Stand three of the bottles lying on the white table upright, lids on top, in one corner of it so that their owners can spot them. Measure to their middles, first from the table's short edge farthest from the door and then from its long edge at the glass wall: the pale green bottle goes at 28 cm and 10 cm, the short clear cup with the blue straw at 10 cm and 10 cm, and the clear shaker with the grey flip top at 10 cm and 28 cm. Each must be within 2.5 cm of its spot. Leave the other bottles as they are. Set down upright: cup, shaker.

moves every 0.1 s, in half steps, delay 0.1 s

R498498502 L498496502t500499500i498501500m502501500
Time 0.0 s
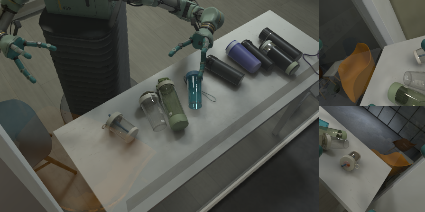C556 R401710440587519454453498412142t500418647i571541647m429541647e321753501 L542711447459511409409502541142t500582647i571459647m429459647e546739559

Lt500497499i494504501m506504501
Lt500497499i492505502m512507503
Lt500495500i491505502m512507503
Lt500493501i491505501m512507502
Lt500493500i492504500m509505500
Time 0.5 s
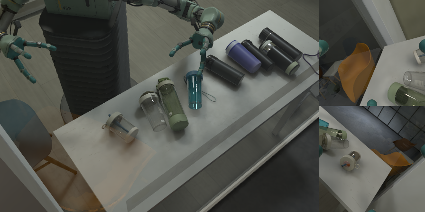C556 R401711440587520454453498412142t500418647i571541647m429541647e321753501 L541711447459511409409502541129t500577646i562464648m441466649e546739559

Lt500493500i493504499m508504499
Li493504499m507504499
Li493504498m507504498
Li494504499m507504498
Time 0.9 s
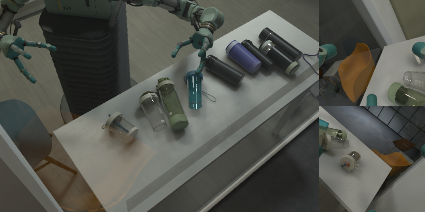C556 R401711440586520454453498412142t500418647i571541647m429541647e321753501 L541711447459511409409502541108t500569646i552470648m451472649e546739559

Lm506503498
Lm503502499
hold
hold
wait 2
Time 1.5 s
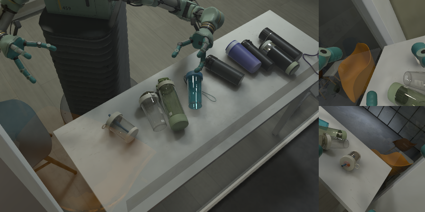C556 R401711440587520454453498412142t500418647i571541647m429541647e321753501 L541711447459511409409502541099t500569646i548473647m458475647e546739559

hold
L498496504
hold
hold
L498496504
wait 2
R498496502 L498496502
R498490502e500492500 L498488502e500492500
R498478502e500480500 L498478502e500480498
R498462502e500466500 L498460502e500464500
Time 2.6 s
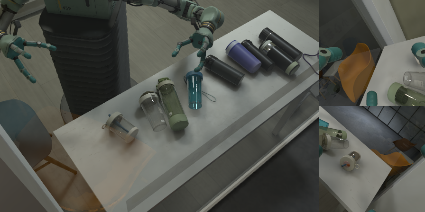C556 R401710440587520454453498412142t500418647i571541647m429541647e321752501 L541710447459511409409502541099t500569646i548473647m458475647e546738559

R498448502e500452498 L498446502e502450498
R498434504e500440492 L498432502e506440498
R500430502e498436492 L498430502e506438498
R500432502e500438494 L498434502e502440498
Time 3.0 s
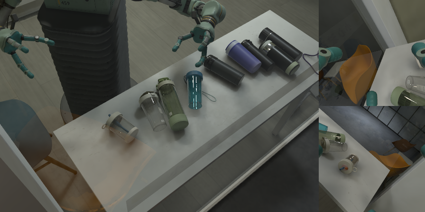C556 R401700440587519454453498412142t500418647i571541647m429541647e321744500 L541701447459511409409502541099t500569646i548473647m458475647e547730558

R500436502e500438496 L498434502e502440498
R498438502e500440500 L498436502e500440500
R498438504e500440500 L498436504e500440500
R498438504e500442502 L498438504e500440500
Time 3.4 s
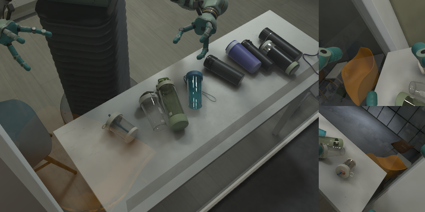C556 R401691440586520454453498412142t500418647i571541647m429541647e321734500 L541691447459511409409502541099t500569646i548473647m458475647e547720558

R498440502e500442502 L498440504e500442500
R498442502e500444502 L498442502e500442500
R498442502e500444502 L498442502e500442500
R498442502e500444502 L498442502e500444500
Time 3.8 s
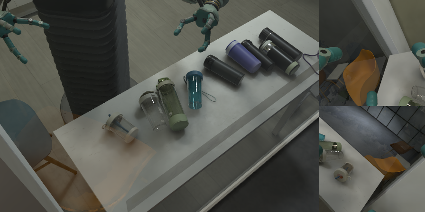C556 R401682440587520454453498412142t500418647i571541647m429541647e321725500 L541682447459511409409502541099t500569646i548473647m458475647e547711559

R498440502e500444500 L498440502e500442498
R498442502e500444502 L498440502e500444498
R498450502e502448508 L498448502e496446500
R498462502e503458512 L498460502e494456500
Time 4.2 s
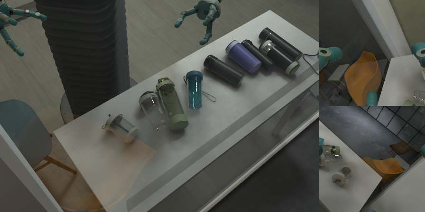C556 R401673440586520454453498412142t500418647i571541647m429541647e321716500 L541673447459511409409502541099t500569646i548473647m458475647e547702558

hold
hold
hold
hold
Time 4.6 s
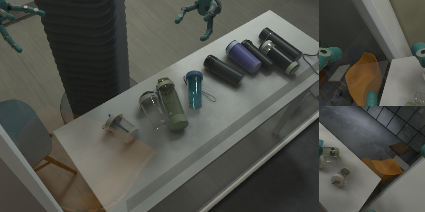C556 R401671440587520454453498412142t500418647i571541647m429541647e321713502 L541671447459511409409502541099t500569646i548473647m458476647e546699559

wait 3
R498496504
L496496500
L492498496498502500500
L485500489496502498500e506498494
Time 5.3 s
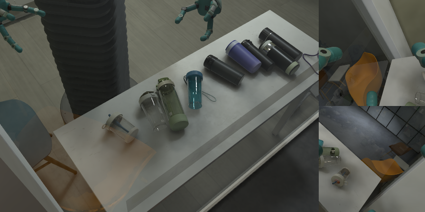C556 R401670440587520454453498412142t500418647i571541647m429541647e321713501 L541671447459511409409502541099t500569646i548473647m458476647e546699558

L479502483494504498500e508496492
L473504477494504498500e509494489
L466508472492506498500e509496485
L460510468492506498500e511496481
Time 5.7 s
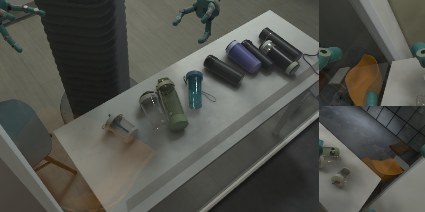C556 R401670440586520454453498412142t500418647i571541647m429541647e321713501 L538671444457509410410503543099t500569646i548473647m458476647e547698557

L454512464490508499500e513496479
L448514461490508499500e515496475
L442518459490508499500e515494473
L436522457490508501500e516494471
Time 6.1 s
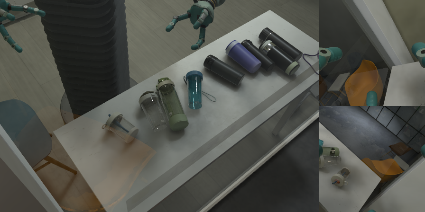C556 R401670440586520454453498412142t500418647i571541647m429541647e321713501 L531674438454505411412507547099t500569646i548473647m458476647e549698554

L432526460488506501500e516492471
L426530462488506501500e518492469
L424534464490504501500e518492469
L420538466492504502500e518492465
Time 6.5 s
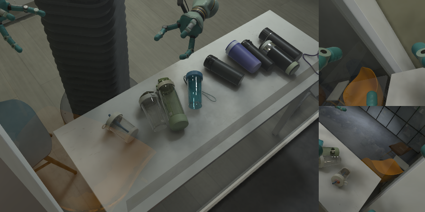C556 R401670440586520454453498412142t500418647i571541647m429541647e321713501 L520678431450499413413509549099t500569646i548473647m458476647e552697549

L422542470492502504500e518492463
L422546474494500504500e516492461
L425550478496496504500e516494459
L429554482498494504500e514494457
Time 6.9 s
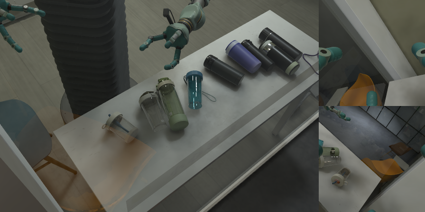C556 R401670440586520454453498412142t500418647i571541647m429541647e321713501 L508685425450495414414510550099t500569646i548473647m458476647e554696544

L431558488500492504500e514494457
L438564493504490502500e514494455
L442572499506488500500e514492455
L448578507510486495500e516490457
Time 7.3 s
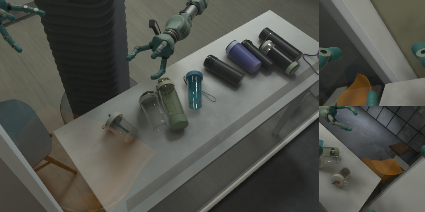C556 R401670440586520454453498412142t500418647i571541647m429541647e321713501 L498695423454493412411508546099t500569646i548473647m458476647e556696537

L455584517512484491500e516486457
L461588526515484487500e516484457
L470590530519484487500e516482455
L477588527523486489500e515480447
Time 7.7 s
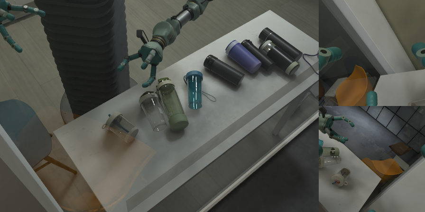C556 R401670440586520454453498412142t500418647i571541647m429541647e321713501 L491708425461501408408509539099t500569646i548473647m458476647e558694531

L485584517532486496500e518474433
L494578502542488504500e520466421
L506572492549486509500e521458413
L517568489553486509500e519452415
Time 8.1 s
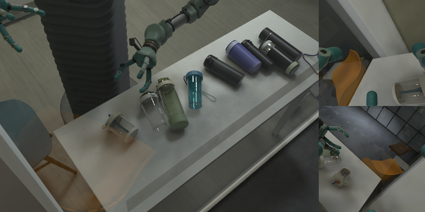C556 R401670440586520454453498412142t500418647i571541647m429541647e321713501 L489722427468518407406504533099t500569646i548473647m458476647e561690521

L532566492552482507500e520446423
L544562500552480503500e518444433
L554560507550476499500e519440439
L565556516548474495500e515442449
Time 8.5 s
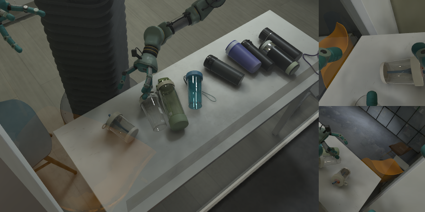C556 R401670440586520454453498412142t500418647i571541647m429541647e321713501 L494734425476542412403492523099t500569646i548473647m458476647e564682510

L573550522546474493500e514440459
L580544528544472492500e514442469
L582538534541472490500e513444477
L582532538539470490500e511450483
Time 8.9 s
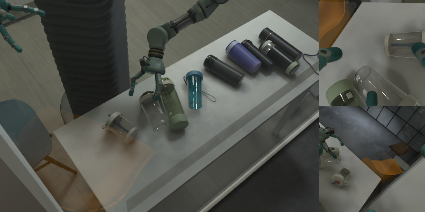C556 R401670440586520454453498412142t500418647i571541647m429541647e321713501 L506743429489563423401491507099t500569646i548473647m458476647e567672504

L580526542536472490500e509452487
L576520542532472490500e508458492
L572516542530474490500e506462494
L564510541526476491500e508464498
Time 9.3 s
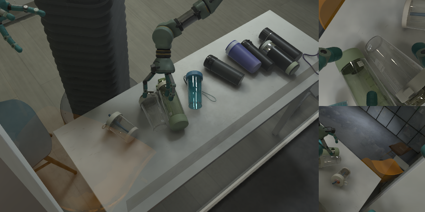C556 R401670440586520454453498412142t500418647i571541647m429541647e321713501 L518748435503577436401496490099t500569646i548473647m458476647e568665503

L556508539524478491500
L548506535520482493500
L540502532516484493500
L531500526512488495500
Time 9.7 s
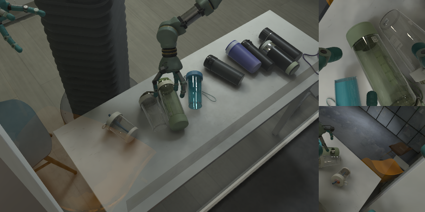C556 R401670440586520454453498412142t500418647i571541647m429541647e321713501 L528750441514584447402502478099t500569646i548473647m458476647e569660503

L521498519508490496500
L511498511
L504498506
hold
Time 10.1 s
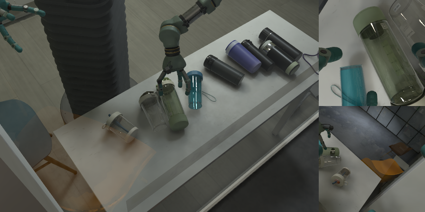C556 R401670440587520454453498412142t500418647i571541647m429541647e321713501 L532750444518586451404505474099t500569646i548473647m458476647e569659504

hold
hold
L500522504
L502550506500502500500
L502576506
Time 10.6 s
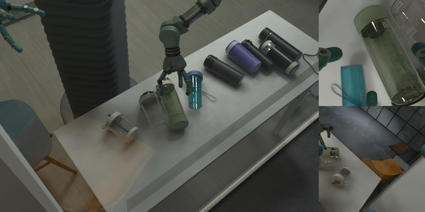C556 R401670440587520454453498412142t500418647i571541647m429541647e321713501 L532753444518586452404505473099t500569646i548473647m458476647e569661503

L502586504
L500578502
L498566504e485544485
L498550504
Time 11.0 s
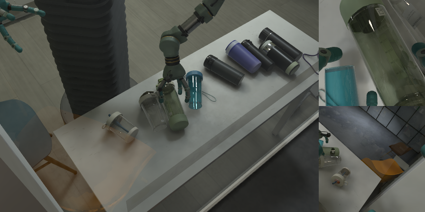C556 R401670440586520454453498412142t500418647i571541647m429541647e321713501 L532766445518586452404505474099t500569646i548473647m458476647e567670502

L498536502
L498522502
L498510502
hold
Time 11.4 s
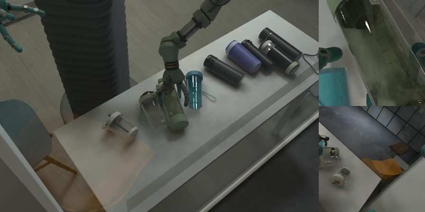C556 R401670440587520454453498412142t500418647i571541647m429541647e321713501 L532771445518586451404505474099t500569646i548473647m458476647e565673500

Lt500503500
Lt500501500
hold
Lt500489500i483509500m515509500
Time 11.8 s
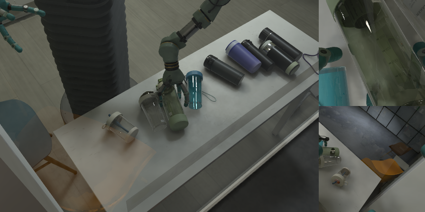C556 R401670440587520454453498412142t500418647i571541647m429541647e321713501 L532771445518586451404505474100t500570646i548473647m458476647e565673500

Li482510500m514508501
Lt500488500i483509500m514508501
Lt500488499i484510498m513508499
Lt500485500i483512497m514509499
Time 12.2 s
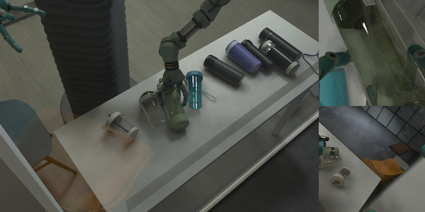C556 R401670440587520454453498412142t500418647i571541647m429541647e321713501 L532771445518586451404505474077t500563646i535478648m469481648e565673500

L498498502t500483500i485512497m514510498
Lt500483501i489512497m511509497
Lt500482502i491512497m509509497
Lt500481503i492512497m507509497
hold
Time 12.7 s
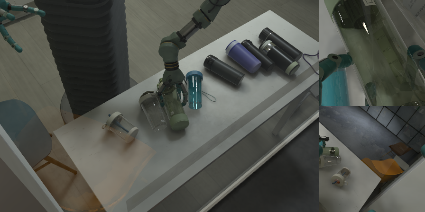C556 R401670440587520454453498412142t500418647i571541647m429541647e321713501 L532771445518585451404505474074t500562646i532478648m473482649e565673500

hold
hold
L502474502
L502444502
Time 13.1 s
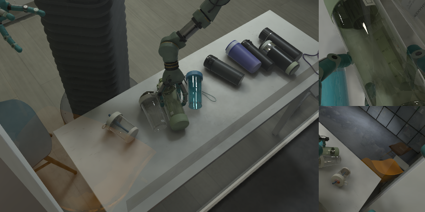C556 R401670440587520454453498412142t500418647i571541647m429541647e321713501 L532771445517585451403505475074t500562648i533477648m473481649e566673500

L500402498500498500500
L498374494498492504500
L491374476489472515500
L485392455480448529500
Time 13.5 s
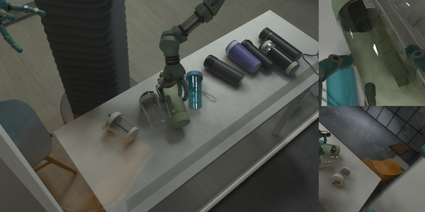C556 R401670440587520454453498412142t500418647i571541647m429541647e321713501 L532757444518586451404504472071t500561648i529479647m473481649e569662502

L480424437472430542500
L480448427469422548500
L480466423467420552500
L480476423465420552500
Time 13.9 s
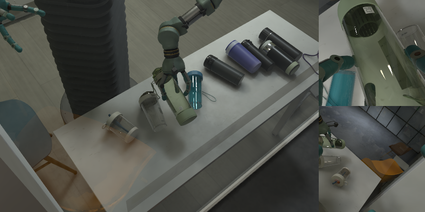C556 R401670440586520454453498412142t500418647i571541647m429541647e321713501 L530746434519582446422479442071t500561648i529479647m472480649e568662500

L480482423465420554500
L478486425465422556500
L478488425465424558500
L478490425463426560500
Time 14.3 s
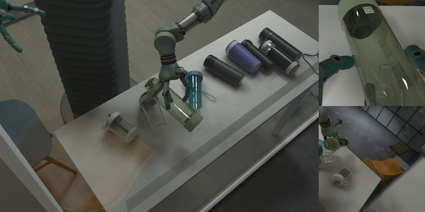C556 R401670440587520454453498412142t500418647i571541647m429541647e321713501 L527743421520577439463449423071t500561648i529479647m472480649e565670496

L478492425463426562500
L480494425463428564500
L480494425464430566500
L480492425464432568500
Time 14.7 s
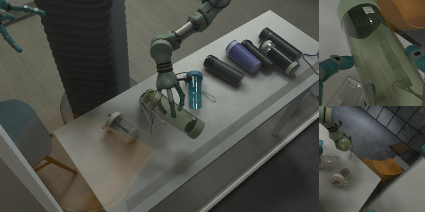C556 R401670440586520454453498412142t500418647i571541647m429541647e321713501 L524743409521571433514430430071t500561648i529479647m472480649e561678492

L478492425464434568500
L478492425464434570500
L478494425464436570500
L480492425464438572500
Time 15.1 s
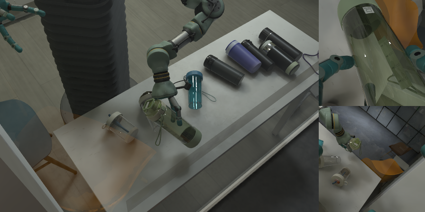C556 R401670440586520454453498412142t500418647i571541647m429541647e321713501 L521742396521565427561433458071t500561648i529479647m472480649e555688489

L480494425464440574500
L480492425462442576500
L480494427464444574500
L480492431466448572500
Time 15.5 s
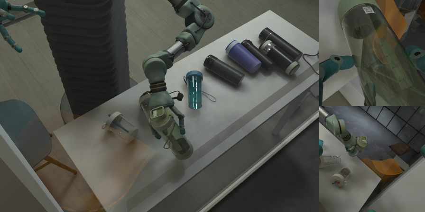C556 R401670440586520454453498412142t500418647i571541647m429541647e321713501 L518741384521559422592460495071t500561648i529479647m472480649e546699486

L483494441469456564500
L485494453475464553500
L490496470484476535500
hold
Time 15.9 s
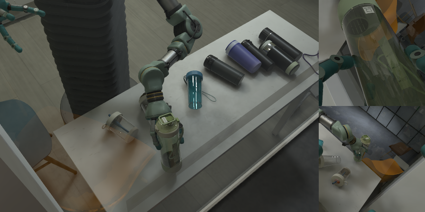C556 R401670440586520454453498412142t500418647i571541647m429541647e321713501 L516741374521553418597494522071t500561648i529479647m472480649e537707484

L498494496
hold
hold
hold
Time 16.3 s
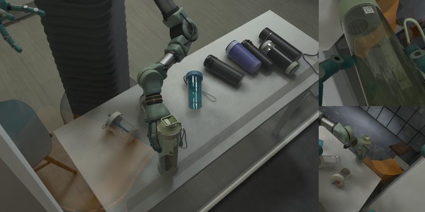C556 R401670440587520454453498412142t500418647i571541647m429541647e321713501 L516741372522552417597500525071t500561648i529479647m472480649e536708484

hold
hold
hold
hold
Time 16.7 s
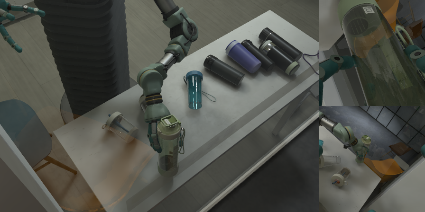C556 R401670440587520454453498412142t500418647i571541647m429541647e321713501 L516741372522552417597500525071t500561648i529479647m472480649e536708484

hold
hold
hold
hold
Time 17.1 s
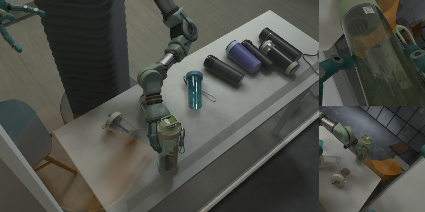C556 R401670440587520454453498412142t500418647i571541647m429541647e321713501 L516741372522552417597500525071t500561648i529479647m472480649e536708484

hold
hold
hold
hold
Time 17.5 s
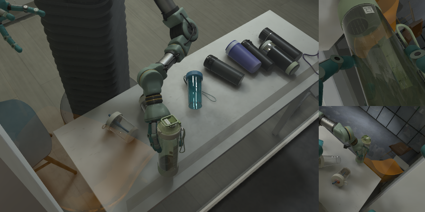C556 R401670440587520454453498412142t500418647i571541647m429541647e321713501 L516741372522552417597500525071t500561648i529479647m472480649e536708484

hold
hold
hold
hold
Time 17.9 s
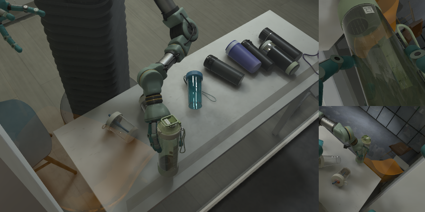C556 R401670440587520454453498412142t500418647i571541647m429541647e321713501 L516741372522552417597500525071t500561648i529479647m472480649e536708484

L498500502506500500500
L498504504512500501500
L498508504520500505500
L498510506526502507500
L498510506528502506500
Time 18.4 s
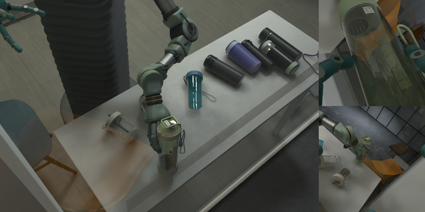C556 R401670440587520454453498412142t500418647i571541647m429541647e321713501 L515742373521558421597499525071t500561648i529479647m472480649e536706481

L498514506528502504500
L500518504522500505500
L500522504518500503500
L498522504
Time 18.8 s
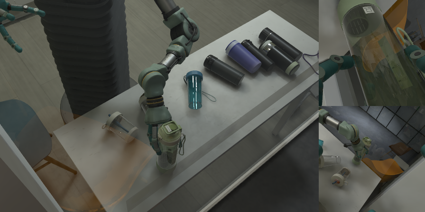C556 R401670440587520454453498412142t500418647i571541647m429541647e321713501 L515745373518569430597499524071t500561648i529479647m472480649e536704478

L498518504
L498510504
hold
hold
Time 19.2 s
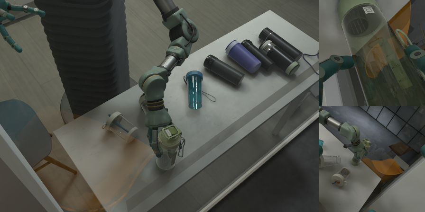C556 R401670440587520454453498412142t500418647i571541647m429541647e321713501 L515749374518572433597499524071t500561648i529479647m472480649e535705477

hold
hold
hold
hold
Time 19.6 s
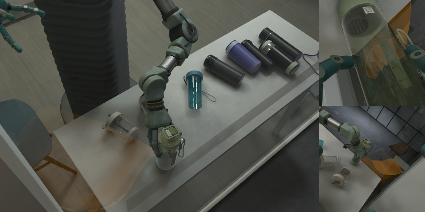C556 R401670440587520454453498412142t500418647i571541647m429541647e321713501 L515749374518572433597499524071t500561648i529479647m472480649e535705477

Lt500515498i516491500m484491500
Lt500509500i519489500m482489500
Lt500509500i521487501m480489500
L500498502t500507500i513491499m489493499
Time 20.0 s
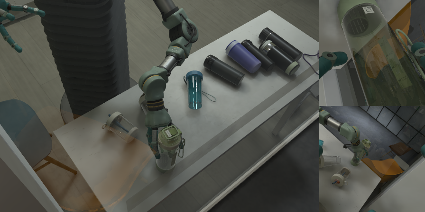C556 R401670440587519454453498412142t500418647i571541647m429541647e321713501 L515749374518572432597499524102t500570648i545470648m457471650e535705477

Lt500507499i502498499m500500499
Lt500508499i497502499m505503500
Lt500508498i495503500
Lt500507498m506503500
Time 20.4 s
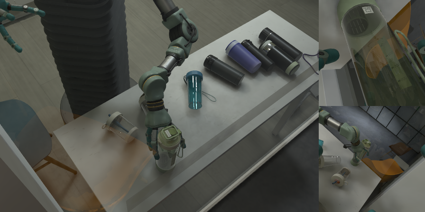C556 R401670440587520454453498412142t500418647i571541647m429541647e321713501 L515749374518572432597499524109t500580647i546469647m457471649e535705477

Lt500508498m506504501
Lt500506498m506504501
Lt500504498
Lt500502499m501501500
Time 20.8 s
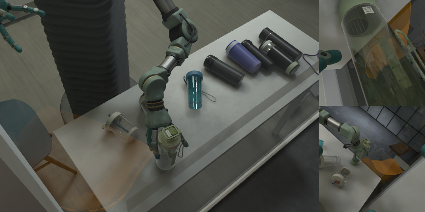C556 R401670440587519454453498412142t500418647i571541647m429541647e321713501 L515749374518572433597499524109t500588644i545470647m463475650e535705477

Lm496498500
Lm492495499
L495494510m489493498
L483486527m496498499
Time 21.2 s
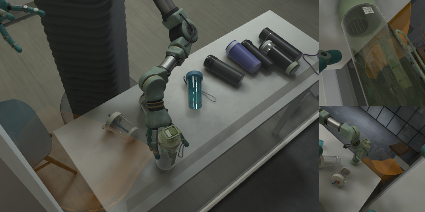C556 R401670440587519454453498412142t500418647i571541647m429541647e321713501 L515749374518572433597499524114t500589644i545470647m457471649e535705478

L475476553m501501500
L470466582t500497502i501501500m503503500
L458464604500496502500t500494502i501502500m502503499
L438468616502486506500t500493502i502502499m500503498
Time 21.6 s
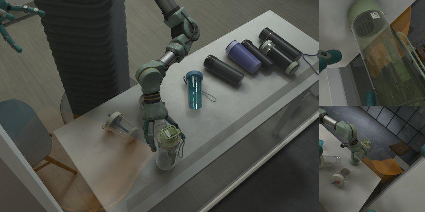C556 R401670440587519454453498412142t500418647i571541647m429541647e321713501 L511745384518572433597499525112t500587645i545471647m457473649e538706483

L412480613505474512500t500494501i501502499
L387496600505460516500
L373510585505450518500i501501500m499500499
L360520572505444520500
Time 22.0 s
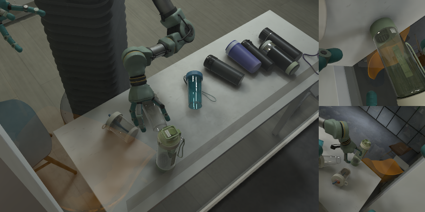C556 R401670440586520454453498412142t500418647i571541647m429541647e321713501 L496744400523575438591505541107t500581646i546473647m457475647e527717488

L357524564505440522500e292594509
L357526560505440522500t500501500e287576516
L369526555503444520500
L386522548503452518500
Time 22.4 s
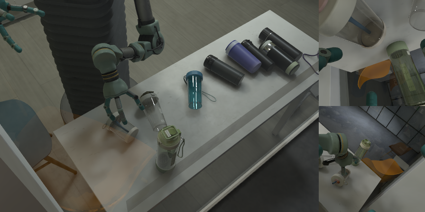C556 R401670440587519454453498412142t500418647i571541647m429541647e321713501 L474749410532579448573514567108t500582646i547473647m456474647e496730490

L416516537501464512500
L451508523500478508500
hold
hold
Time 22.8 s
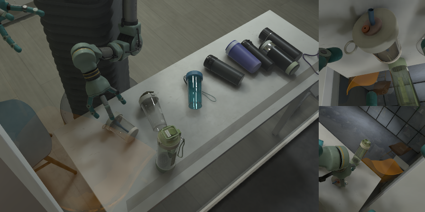C556 R400670440587519454453498412142t500418647i571541647m429541647e321713501 L463751414536581454560517578109t500582646i547473647m456474647e480733493

hold
hold
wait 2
L502498502
L504498502
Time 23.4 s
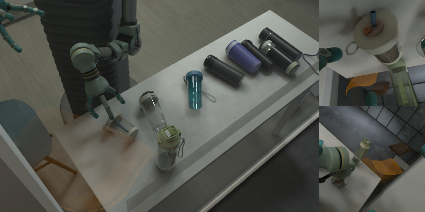C556 R400670440587519454453498412142t500418647i571541647m429541647e321713501 L463751414536582454560517578109t500582646i547473647m456474647e479733493

hold
hold
hold
L510522493
L515546485
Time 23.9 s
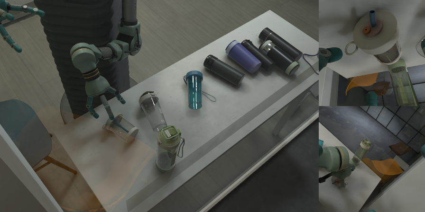C556 R400670440587519454453498412142t500418647i571541647m429541647e321713501 L464751414535582454560517578109t500582646i547473647m456474647e480733493

L523570475e559490479
L526578470e563486475
L525572475
L521560479
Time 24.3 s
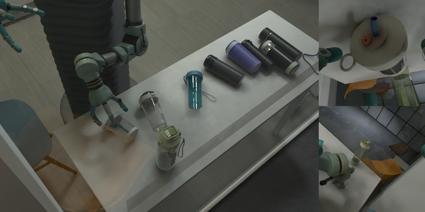C556 R401670440587519454453498412142t500418647i571541647m429541647e321713501 L467763410536581454560517578109t500582646i547473647m456474647e489731490

L515546485
L513534489
L510520493
hold
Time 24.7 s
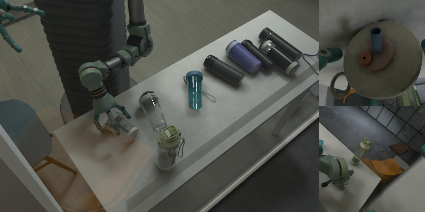C556 R400670440587519454453498412142t500418647i571541647m429541647e321713502 L469770407536581454560517578109t500582646i547473647m456474647e492730488

L502502500
hold
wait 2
Lt500488501i483510500m515509500
Li483509500m514509501
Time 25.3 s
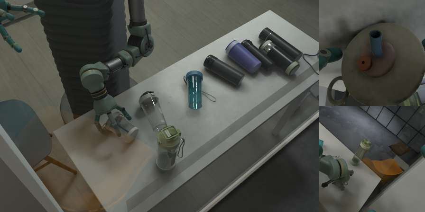C556 R401670440587519454453498412142t500418647i571541647m429541647e321713502 L469770407536582454560517578108t500581646i547473647m457475647e493730488

Lt500488500i484509500m514509500
Lt500488499i488507499m513508499
Lt500486498i488507499
Lt500483498i486510498m514508498
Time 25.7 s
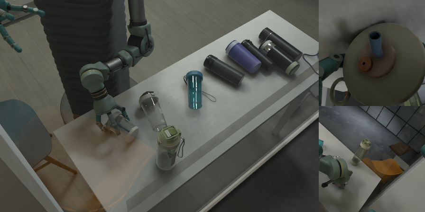C556 R401670440587519454453498412142t500418647i571541647m429541647e321713502 L469770407536582454560517578074t500567646i530481647m472484647e493730488

Lt500477497m514509498
Lt500474497m513510497
Lt500473499
Lt500475502i488512496m510512496
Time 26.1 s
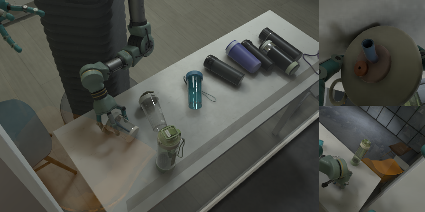C556 R401670440587519454453498412142t500418647i571541647m429541647e321713502 L469770407536581454560517578070t500561644i529478649m475481649e493730488

hold
hold
L500474502
L500450500502502500500
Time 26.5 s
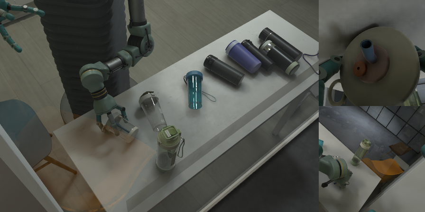C556 R401670440587519454453498412142t500418647i571541647m429541647e321713502 L469770407536581454560517578071t500560647i529477649m474479649e493730488

L504422494504512494500
L507412484507524486500e498488468
L512424471513544473500
L516446459520562463500
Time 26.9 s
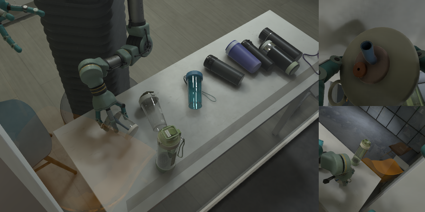C556 R400670440587519454453498412142t500418647i571541647m429541647e321713501 L470760406535581454566513574071t500560647i529477649m474479649e492729485

L517468453524574455500
L519480449525578451500
L519486449525578451500
L519490449525578451500
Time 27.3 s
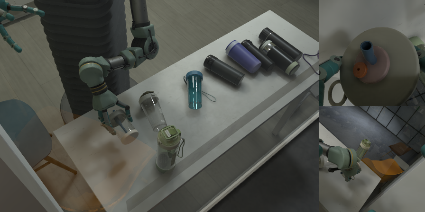C556 R401670440587519454453498412142t500418647i571541647m429541647e321713501 L472754398536579450589487543071t500560647i529477649m474479649e501722475

L519492449525576449500
L519494449525576449500
L519496449525576447500
L519496449525576447500
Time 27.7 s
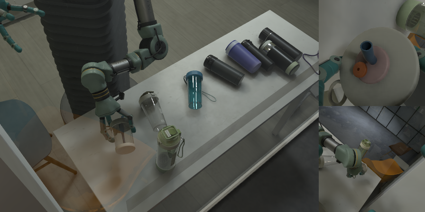C556 R401670440587519454453498412142t500418647i571541647m429541647e321713501 L475754390536576446591458500071t500560647i529477649m474479649e508712466

L519498449525576445500
L519496449525576445500
L519498449525576445500
L519496449525574443500
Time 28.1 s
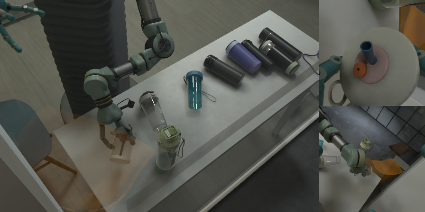C556 R401670440587519454453498412142t500418647i571541647m429541647e321713501 L478754381535574442566437460071t500560647i529477649m474479649e512703458

L519498449523574443500
L517498447523574441500
L517498447523572441500
L517496449523572439500
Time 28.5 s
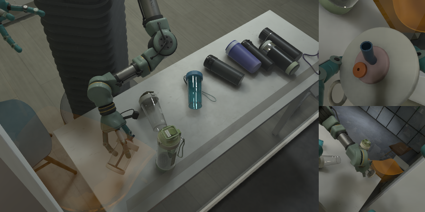C556 R401670440587519454453498412142t500418647i571541647m429541647e321713501 L481754372534571438522430432071t500560647i529477649m474479650e513695453

L519496449523570439500
L519496449523572437500
L517498449521570437500
L517498449520570435500
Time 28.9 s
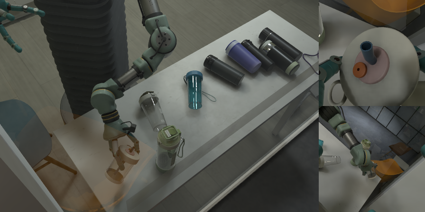C556 R401670440587519454453498412142t500418647i571541647m429541647e321713501 L484754364532568434472441425071t500560647i529477649m474479650e512689448

L517498449520568435500
L517496449520568435500
L517496449518566435500
L517496453517562439500
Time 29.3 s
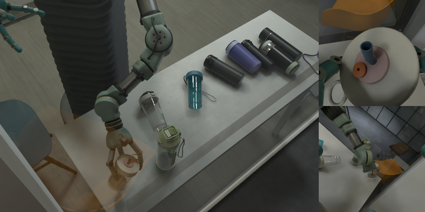C556 R401670440587519454453498412142t500418647i571541647m429541647e321713501 L486755355531565430429467438071t500560647i529477649m474479650e509684444

L514496459515554445500
L512496467512542455500
L509496479508528469500
hold
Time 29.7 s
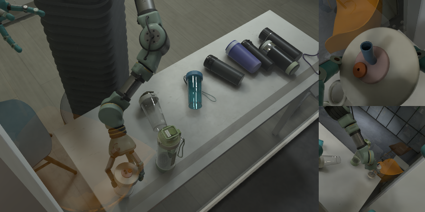C556 R401670440587519454453498412142t500418647i571541647m429541647e321713501 L489755348529562427409496460071t500560647i529477649m474479650e505681442

hold
hold
hold
hold
hold
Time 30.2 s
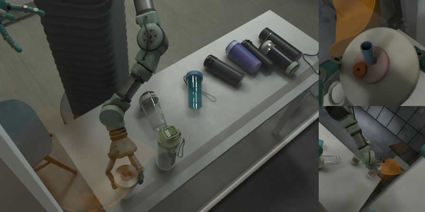C556 R401670440587519454453498412142t500418647i571541647m429541647e321713501 L489754347529562427407500464071t500560647i529477649m474479650e505681441

L500496504
L500496506
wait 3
L500506502504504496500
L502518500508510492500
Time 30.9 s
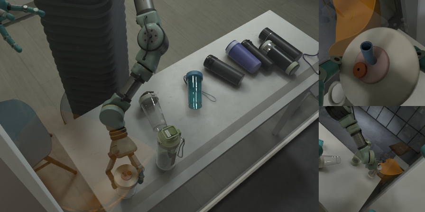C556 R401670440587519454453498412142t500418647i571541647m429541647e321713501 L489755347529562427407501464071t500560647i529477649m474479650e505681441

L502530498509512489500
L502534498507510490500
L500532500506508494500
L500526502
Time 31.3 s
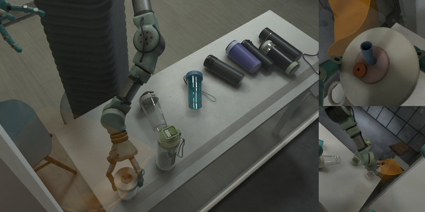C556 R401670440587519454453498412142t500418647i571541647m429541647e321713501 L489760347528564428405507469071t500560647i529477649m474479650e501683441

L500514504
hold
hold
hold
hold
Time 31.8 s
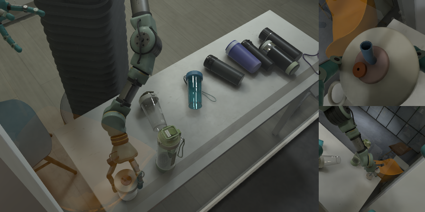C556 R401670440587519454453498412142t500418647i571541647m429541647e321713501 L489762347527564428405508471071t500560647i529477649m474479649e499685441

Lt500504502i518490499m481489500
Lt500501503i520489500m478487501
Lt500499504i522488500m478488501
Lt500505501i514493498m481490497
Lt500511499i500501499m494498498
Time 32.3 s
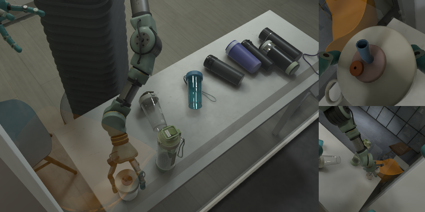C556 R401670440587519454453498412142t500418647i571541647m429541647e321713501 L489763347527564429405508471102t500561650i548466649m454467651e499685442

L500496504t500515497i494505499m500502498
Lt500513498i494507499m503505499
Lt500510498m501504499
Lt500508498i500504499m499503499
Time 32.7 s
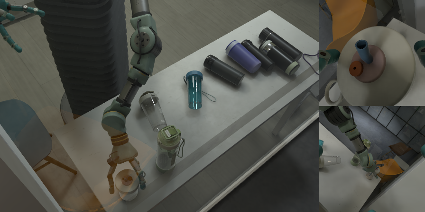C556 R401670440587519454453498412142t500418647i571541647m429541647e321713501 L489763347527564428405508471110t500577648i545471648m451469648e499685442

Lt500507498
Lt500504499m499501499
hold
hold
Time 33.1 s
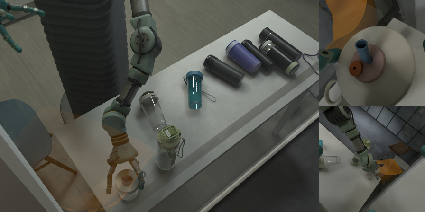C556 R401670440587519454453498412142t500418647i571541647m429541647e321713501 L489763347527564429405508471114t500585646i545474647m450471647e499685442

L503476514
L503454526t500499500e544464496
L500418542
L493398558
L501400590506498500500
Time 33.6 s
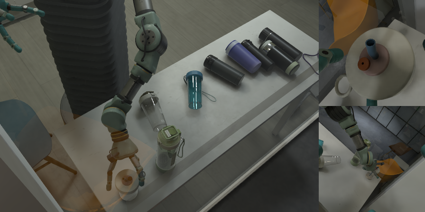C556 R401670440587519454453498412142t500418647i571541647m429541647e321713502 L489756350527564428405508471113t500584646i545474647m450471647e509677441

L511418620510496497500
L526446645514496497500
L537470658516496497500
L545490664518494499500
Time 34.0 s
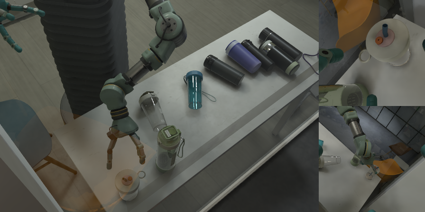C556 R401670440587519454453498412142t500418647i571541647m429541647e321713502 L491744368529567432405510470113t500584646i545474647m450471647e526670447

L547502666520494499500
L549510664520494499500
L549514664520496499500
L551516663520496499500
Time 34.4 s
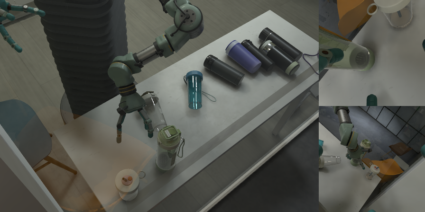C556 R401670440587519454453498412142t500418647i571541647m429541647e321713502 L498744394530574439406513469113t500584646i545474647m450471647e539669456

L551516663520496501500
L549516662518496501500
L547514656518496501500
L542514640516496501500
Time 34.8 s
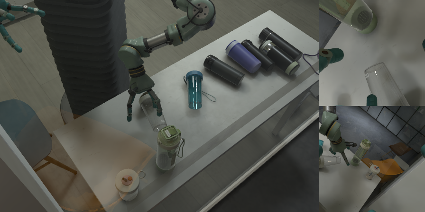C556 R401670440587519454453498412142t500418647i571541647m429541647e321713502 L505747419531579448406516468113t500584646i545474647m450471647e549669466

L534510616514496501500
L522506577
L512502541
hold
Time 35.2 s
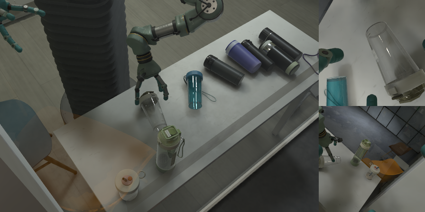C556 R401670440587519454453498412142t500418647i571541647m429541647e321713502 L510749436531583454407517468113t500584646i545474647m450471647e554669473

hold
hold
hold
L496522502500498500500
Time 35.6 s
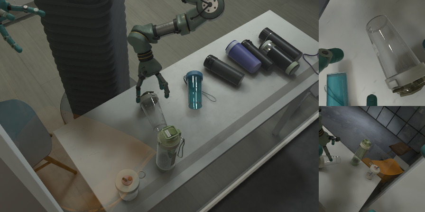C556 R401670440587520454453498412142t500418647i571541647m429541647e321713502 L511749437531583454407517468113t500584646i545474647m450471647e555669473

L494550502500496500500e479524479
L494576502
L496586500
L498580502
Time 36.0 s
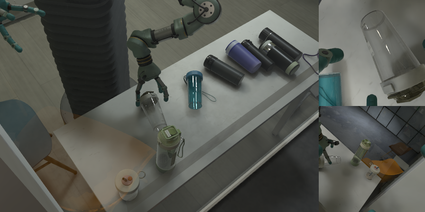C556 R401670440587520454453498412142t500418647i571541647m429541647e321713501 L510759437532583455408517466113t500584646i545474647m450471647e551674471

L498566502
L498550504
L500538504
L500524504
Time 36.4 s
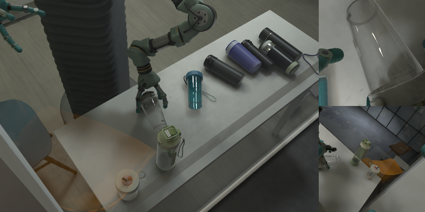C556 R401670440587520454453498412142t500418647i571541647m429541647e321713501 L510769438532583455408517466113t500584646i545474647m450471647e548679470

hold
hold
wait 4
L498498500
hold
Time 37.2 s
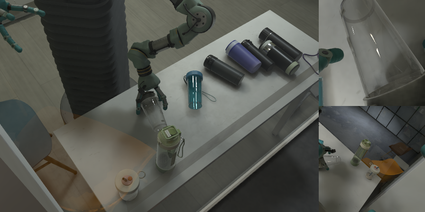C556 R401670440587520454453498412142t500418647i571541647m429541647e321713501 L510770438532583455407517466113t500584646i545474647m450471647e548680470

hold
hold
hold
Lt500491501i483510500m519511500
Li485509501m518510500
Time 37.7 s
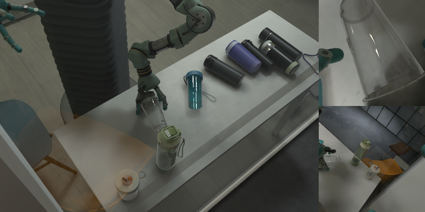C556 R401670440587520454453498412142t500418647i571541647m429541647e321713501 L510770437532583455407517466108t500582647i543475647m453473647e547680470

Lt500490501i485509501m517510500
Lt500489500i486509499m513508499
Lt500488500i488507499
Lt500487499i488507498m510506499
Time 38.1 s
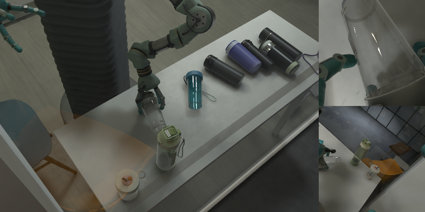C556 R401670440587520454453498412142t500418647i571541647m429541647e321713501 L510771437532583455407517466074t500569647i526484648m470482647e547680470

Lt500483498i484510496m514508498
Lt500478497i484511495m516511496
Lt500473496m517514494
Lt500471498m517516492
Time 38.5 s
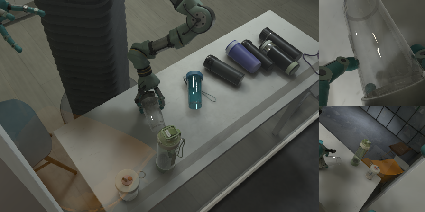C556 R401670440587519454453498412142t500418647i571541647m429541647e321713501 L510770437532583455407517466068t500564644i522483649m472481648e547680470

Lt500471500m516518492
hold
hold
L500472502
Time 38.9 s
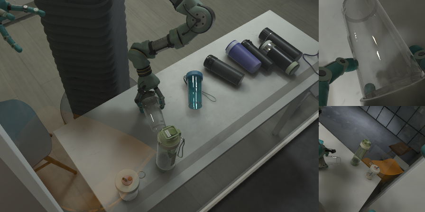C556 R401670440587519454453498412142t500418647i571541647m429541647e321713501 L510770437532583454407517466067t500562645i522481649m473480648e547680470

L498446500500498502500
L487416491492490508500
L473404477483478519500
L456414462472462534500
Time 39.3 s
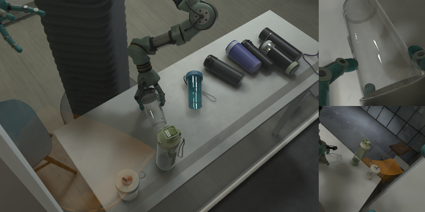C556 R401670440587520454453498412142t500418647i571541647m429541647e321713501 L509761436531583453408513462067t500562645i522481649m473480648e550676470

L439434447463448548500
L431456440459440558500
L426470434459438564500
L426478434462440570500
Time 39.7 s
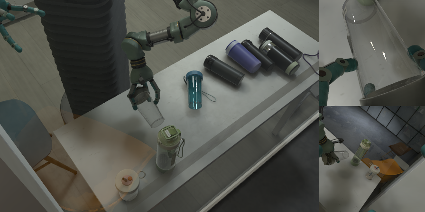C556 R401670440587519454453498412142t500418647i571541647m429541647e321713501 L499752427523580445425479438067t500562645i522481649m472480648e548677469

L426482434466442574500
L424484436468442578500
L426486436474444580500
L426488436479446583500
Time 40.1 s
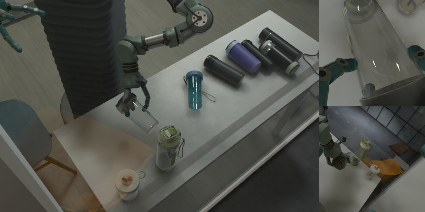C556 R401670440587520454453498412142t500418647i571541647m429541647e321713501 L487750416511576436464443426068t500562645i522481649m472480648e545681468

L428488436483448585500
L428488436487448587500e478526493
L428486436493450587500
L430486436497452588500
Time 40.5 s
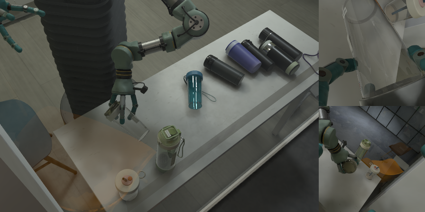C556 R401670440587520454453498412142t500418647i571541647m429541647e321713501 L475749405495572431515432428068t500562645i522481649m473480648e542686467

L430488438503454590500
L432488438509456590500
L432488438513458589500
L435488440517460587500
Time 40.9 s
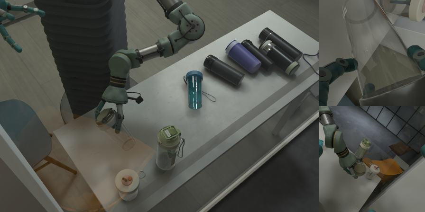C556 R401670440587519454453498412142t500418647i571541647m429541647e321713501 L464747394479568429561453437068t500562645i522481649m473480648e538691466

L437488441521462583500
L445488451522468573500
L456490460519476559500
L471492476512484539500
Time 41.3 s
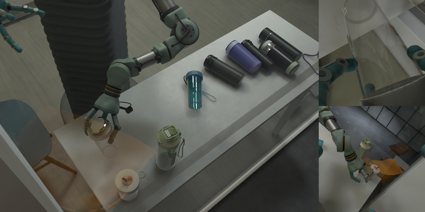C556 R401670440587520454453498412142t500418647i571541647m429541647e321713501 L455746386464563431585490447067t500562645i522481649m473480648e533695465

hold
hold
hold
L500496502
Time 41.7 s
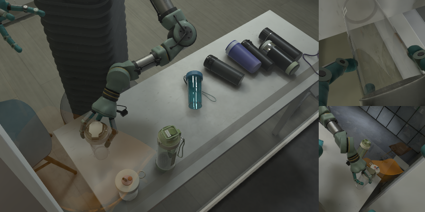C556 R401670440587519454453498412142t500418647i571541647m429541647e321713501 L453746384461562431587500451067t500562645i522481649m473480648e532696465

hold
L498504500504500500500
L496520498508498500500
L496532496510496499500
L496538498510496499500
L500534500
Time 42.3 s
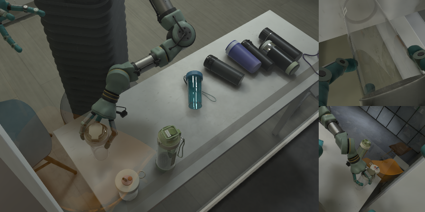C556 R401670440587519454453498412142t500418647i571541647m429541647e321713501 L452749383462564433588502452067t500562645i522481649m473480648e529697464

L500528502
L500518504
L500510502
hold
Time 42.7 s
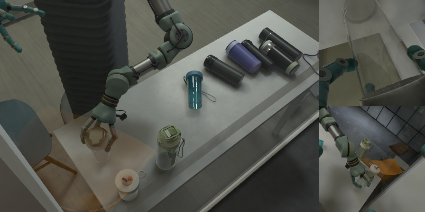C556 R401670440587519454453498412142t500418647i571541647m429541647e321713501 L452754383463566435588503452067t500562645i522481649m473480648e528698464

hold
hold
hold
Lt500510500i515491500m484491500
Lt500507501m482490500
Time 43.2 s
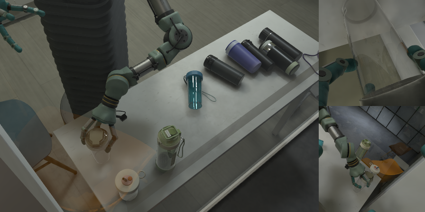C556 R401670440587519454453498412142t500418647i571541647m429541647e321713501 L452755383463566435588503452068t500562645i522481649m472480648e528698464

Lt500506501i516491500m480489500
Lt500505502i515493499m486492499
Li507500499m497500499
Lt500504501i503503498m502504499
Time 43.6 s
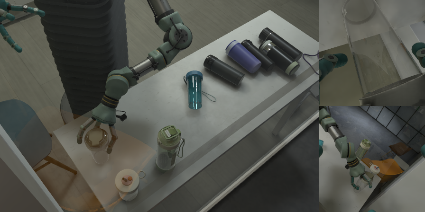C556 R401670440587519454453498412142t500418647i571541647m429541647e321713501 L452754383463566435588503452102t500571647i540471649m452469648e528698464

Lt500506500i499505498m504505499
Lt500507500
Lt500507499
Lt500508498m501501500
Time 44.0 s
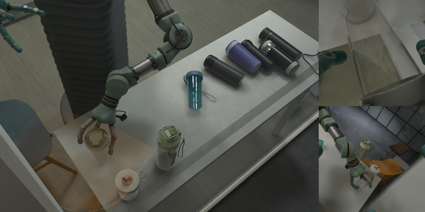C556 R401670440587519454453498412142t500418647i571541647m429541647e321713501 L452755383463566435588503452102t500579648i540476647m456474647e528698464

Lt500508498
hold
Lt500502499
hold
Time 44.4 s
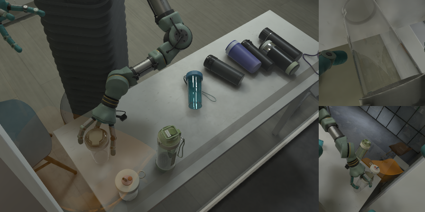C556 R401670440587519454453498412142t500418647i571541647m429541647e321713501 L452755383463566435588503452107t500587645i540476647m456474647e528698464

L502488506t500499500
L507470514t500499500
L511446523
L518422531
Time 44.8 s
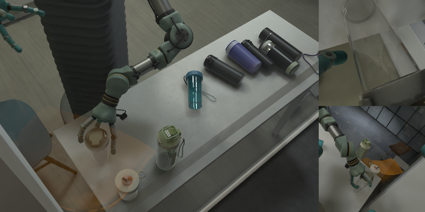C556 R401670440587519454453498412142t500418647i571541647m429541647e321713501 L453751384463566435588503452106t500586645i540476647m456474647e530697464

L522402541
L527386547
L529378550
L529376550
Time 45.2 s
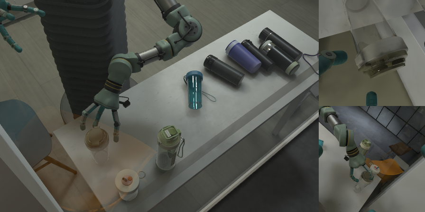C556 R401670440587519454453498412142t500418647i571541647m429541647e321713501 L457735391463566434588503453106t500586645i540476647m456474647e538689466

L527384549
L522396543
L516420533
L509450522
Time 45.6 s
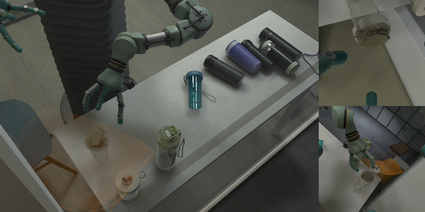C556 R401670440587519454453498412142t500418647i571541647m429541647e321713501 L460719397463566434588503453106t500586645i540476647m456474647e545680467

hold
hold
hold
hold
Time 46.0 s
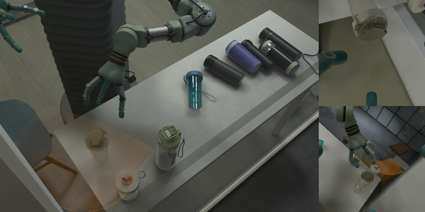C556 R401670440587519454453498412142t500418647i571541647m429541647e321713501 L461716399463566435588503452106t500586645i540476647m456474647e546679468

hold
hold
hold
hold
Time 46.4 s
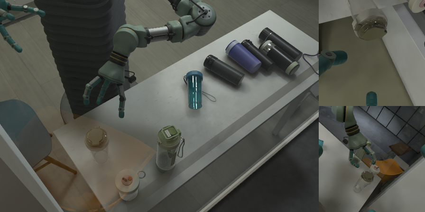C556 R401670440587519454453498412142t500418647i571541647m429541647e321713501 L461716399463566435588503452106t500586645i540476647m456474647e546679468

hold
hold
hold
hold
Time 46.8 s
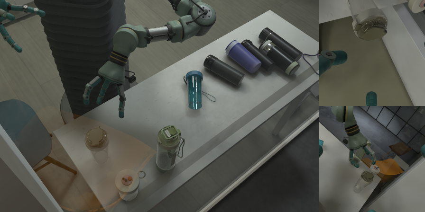C556 R401670440587519454453498412142t500418647i571541647m429541647e321713501 L461716399463566435588503452106t500586645i540476647m456474647e546679468

done
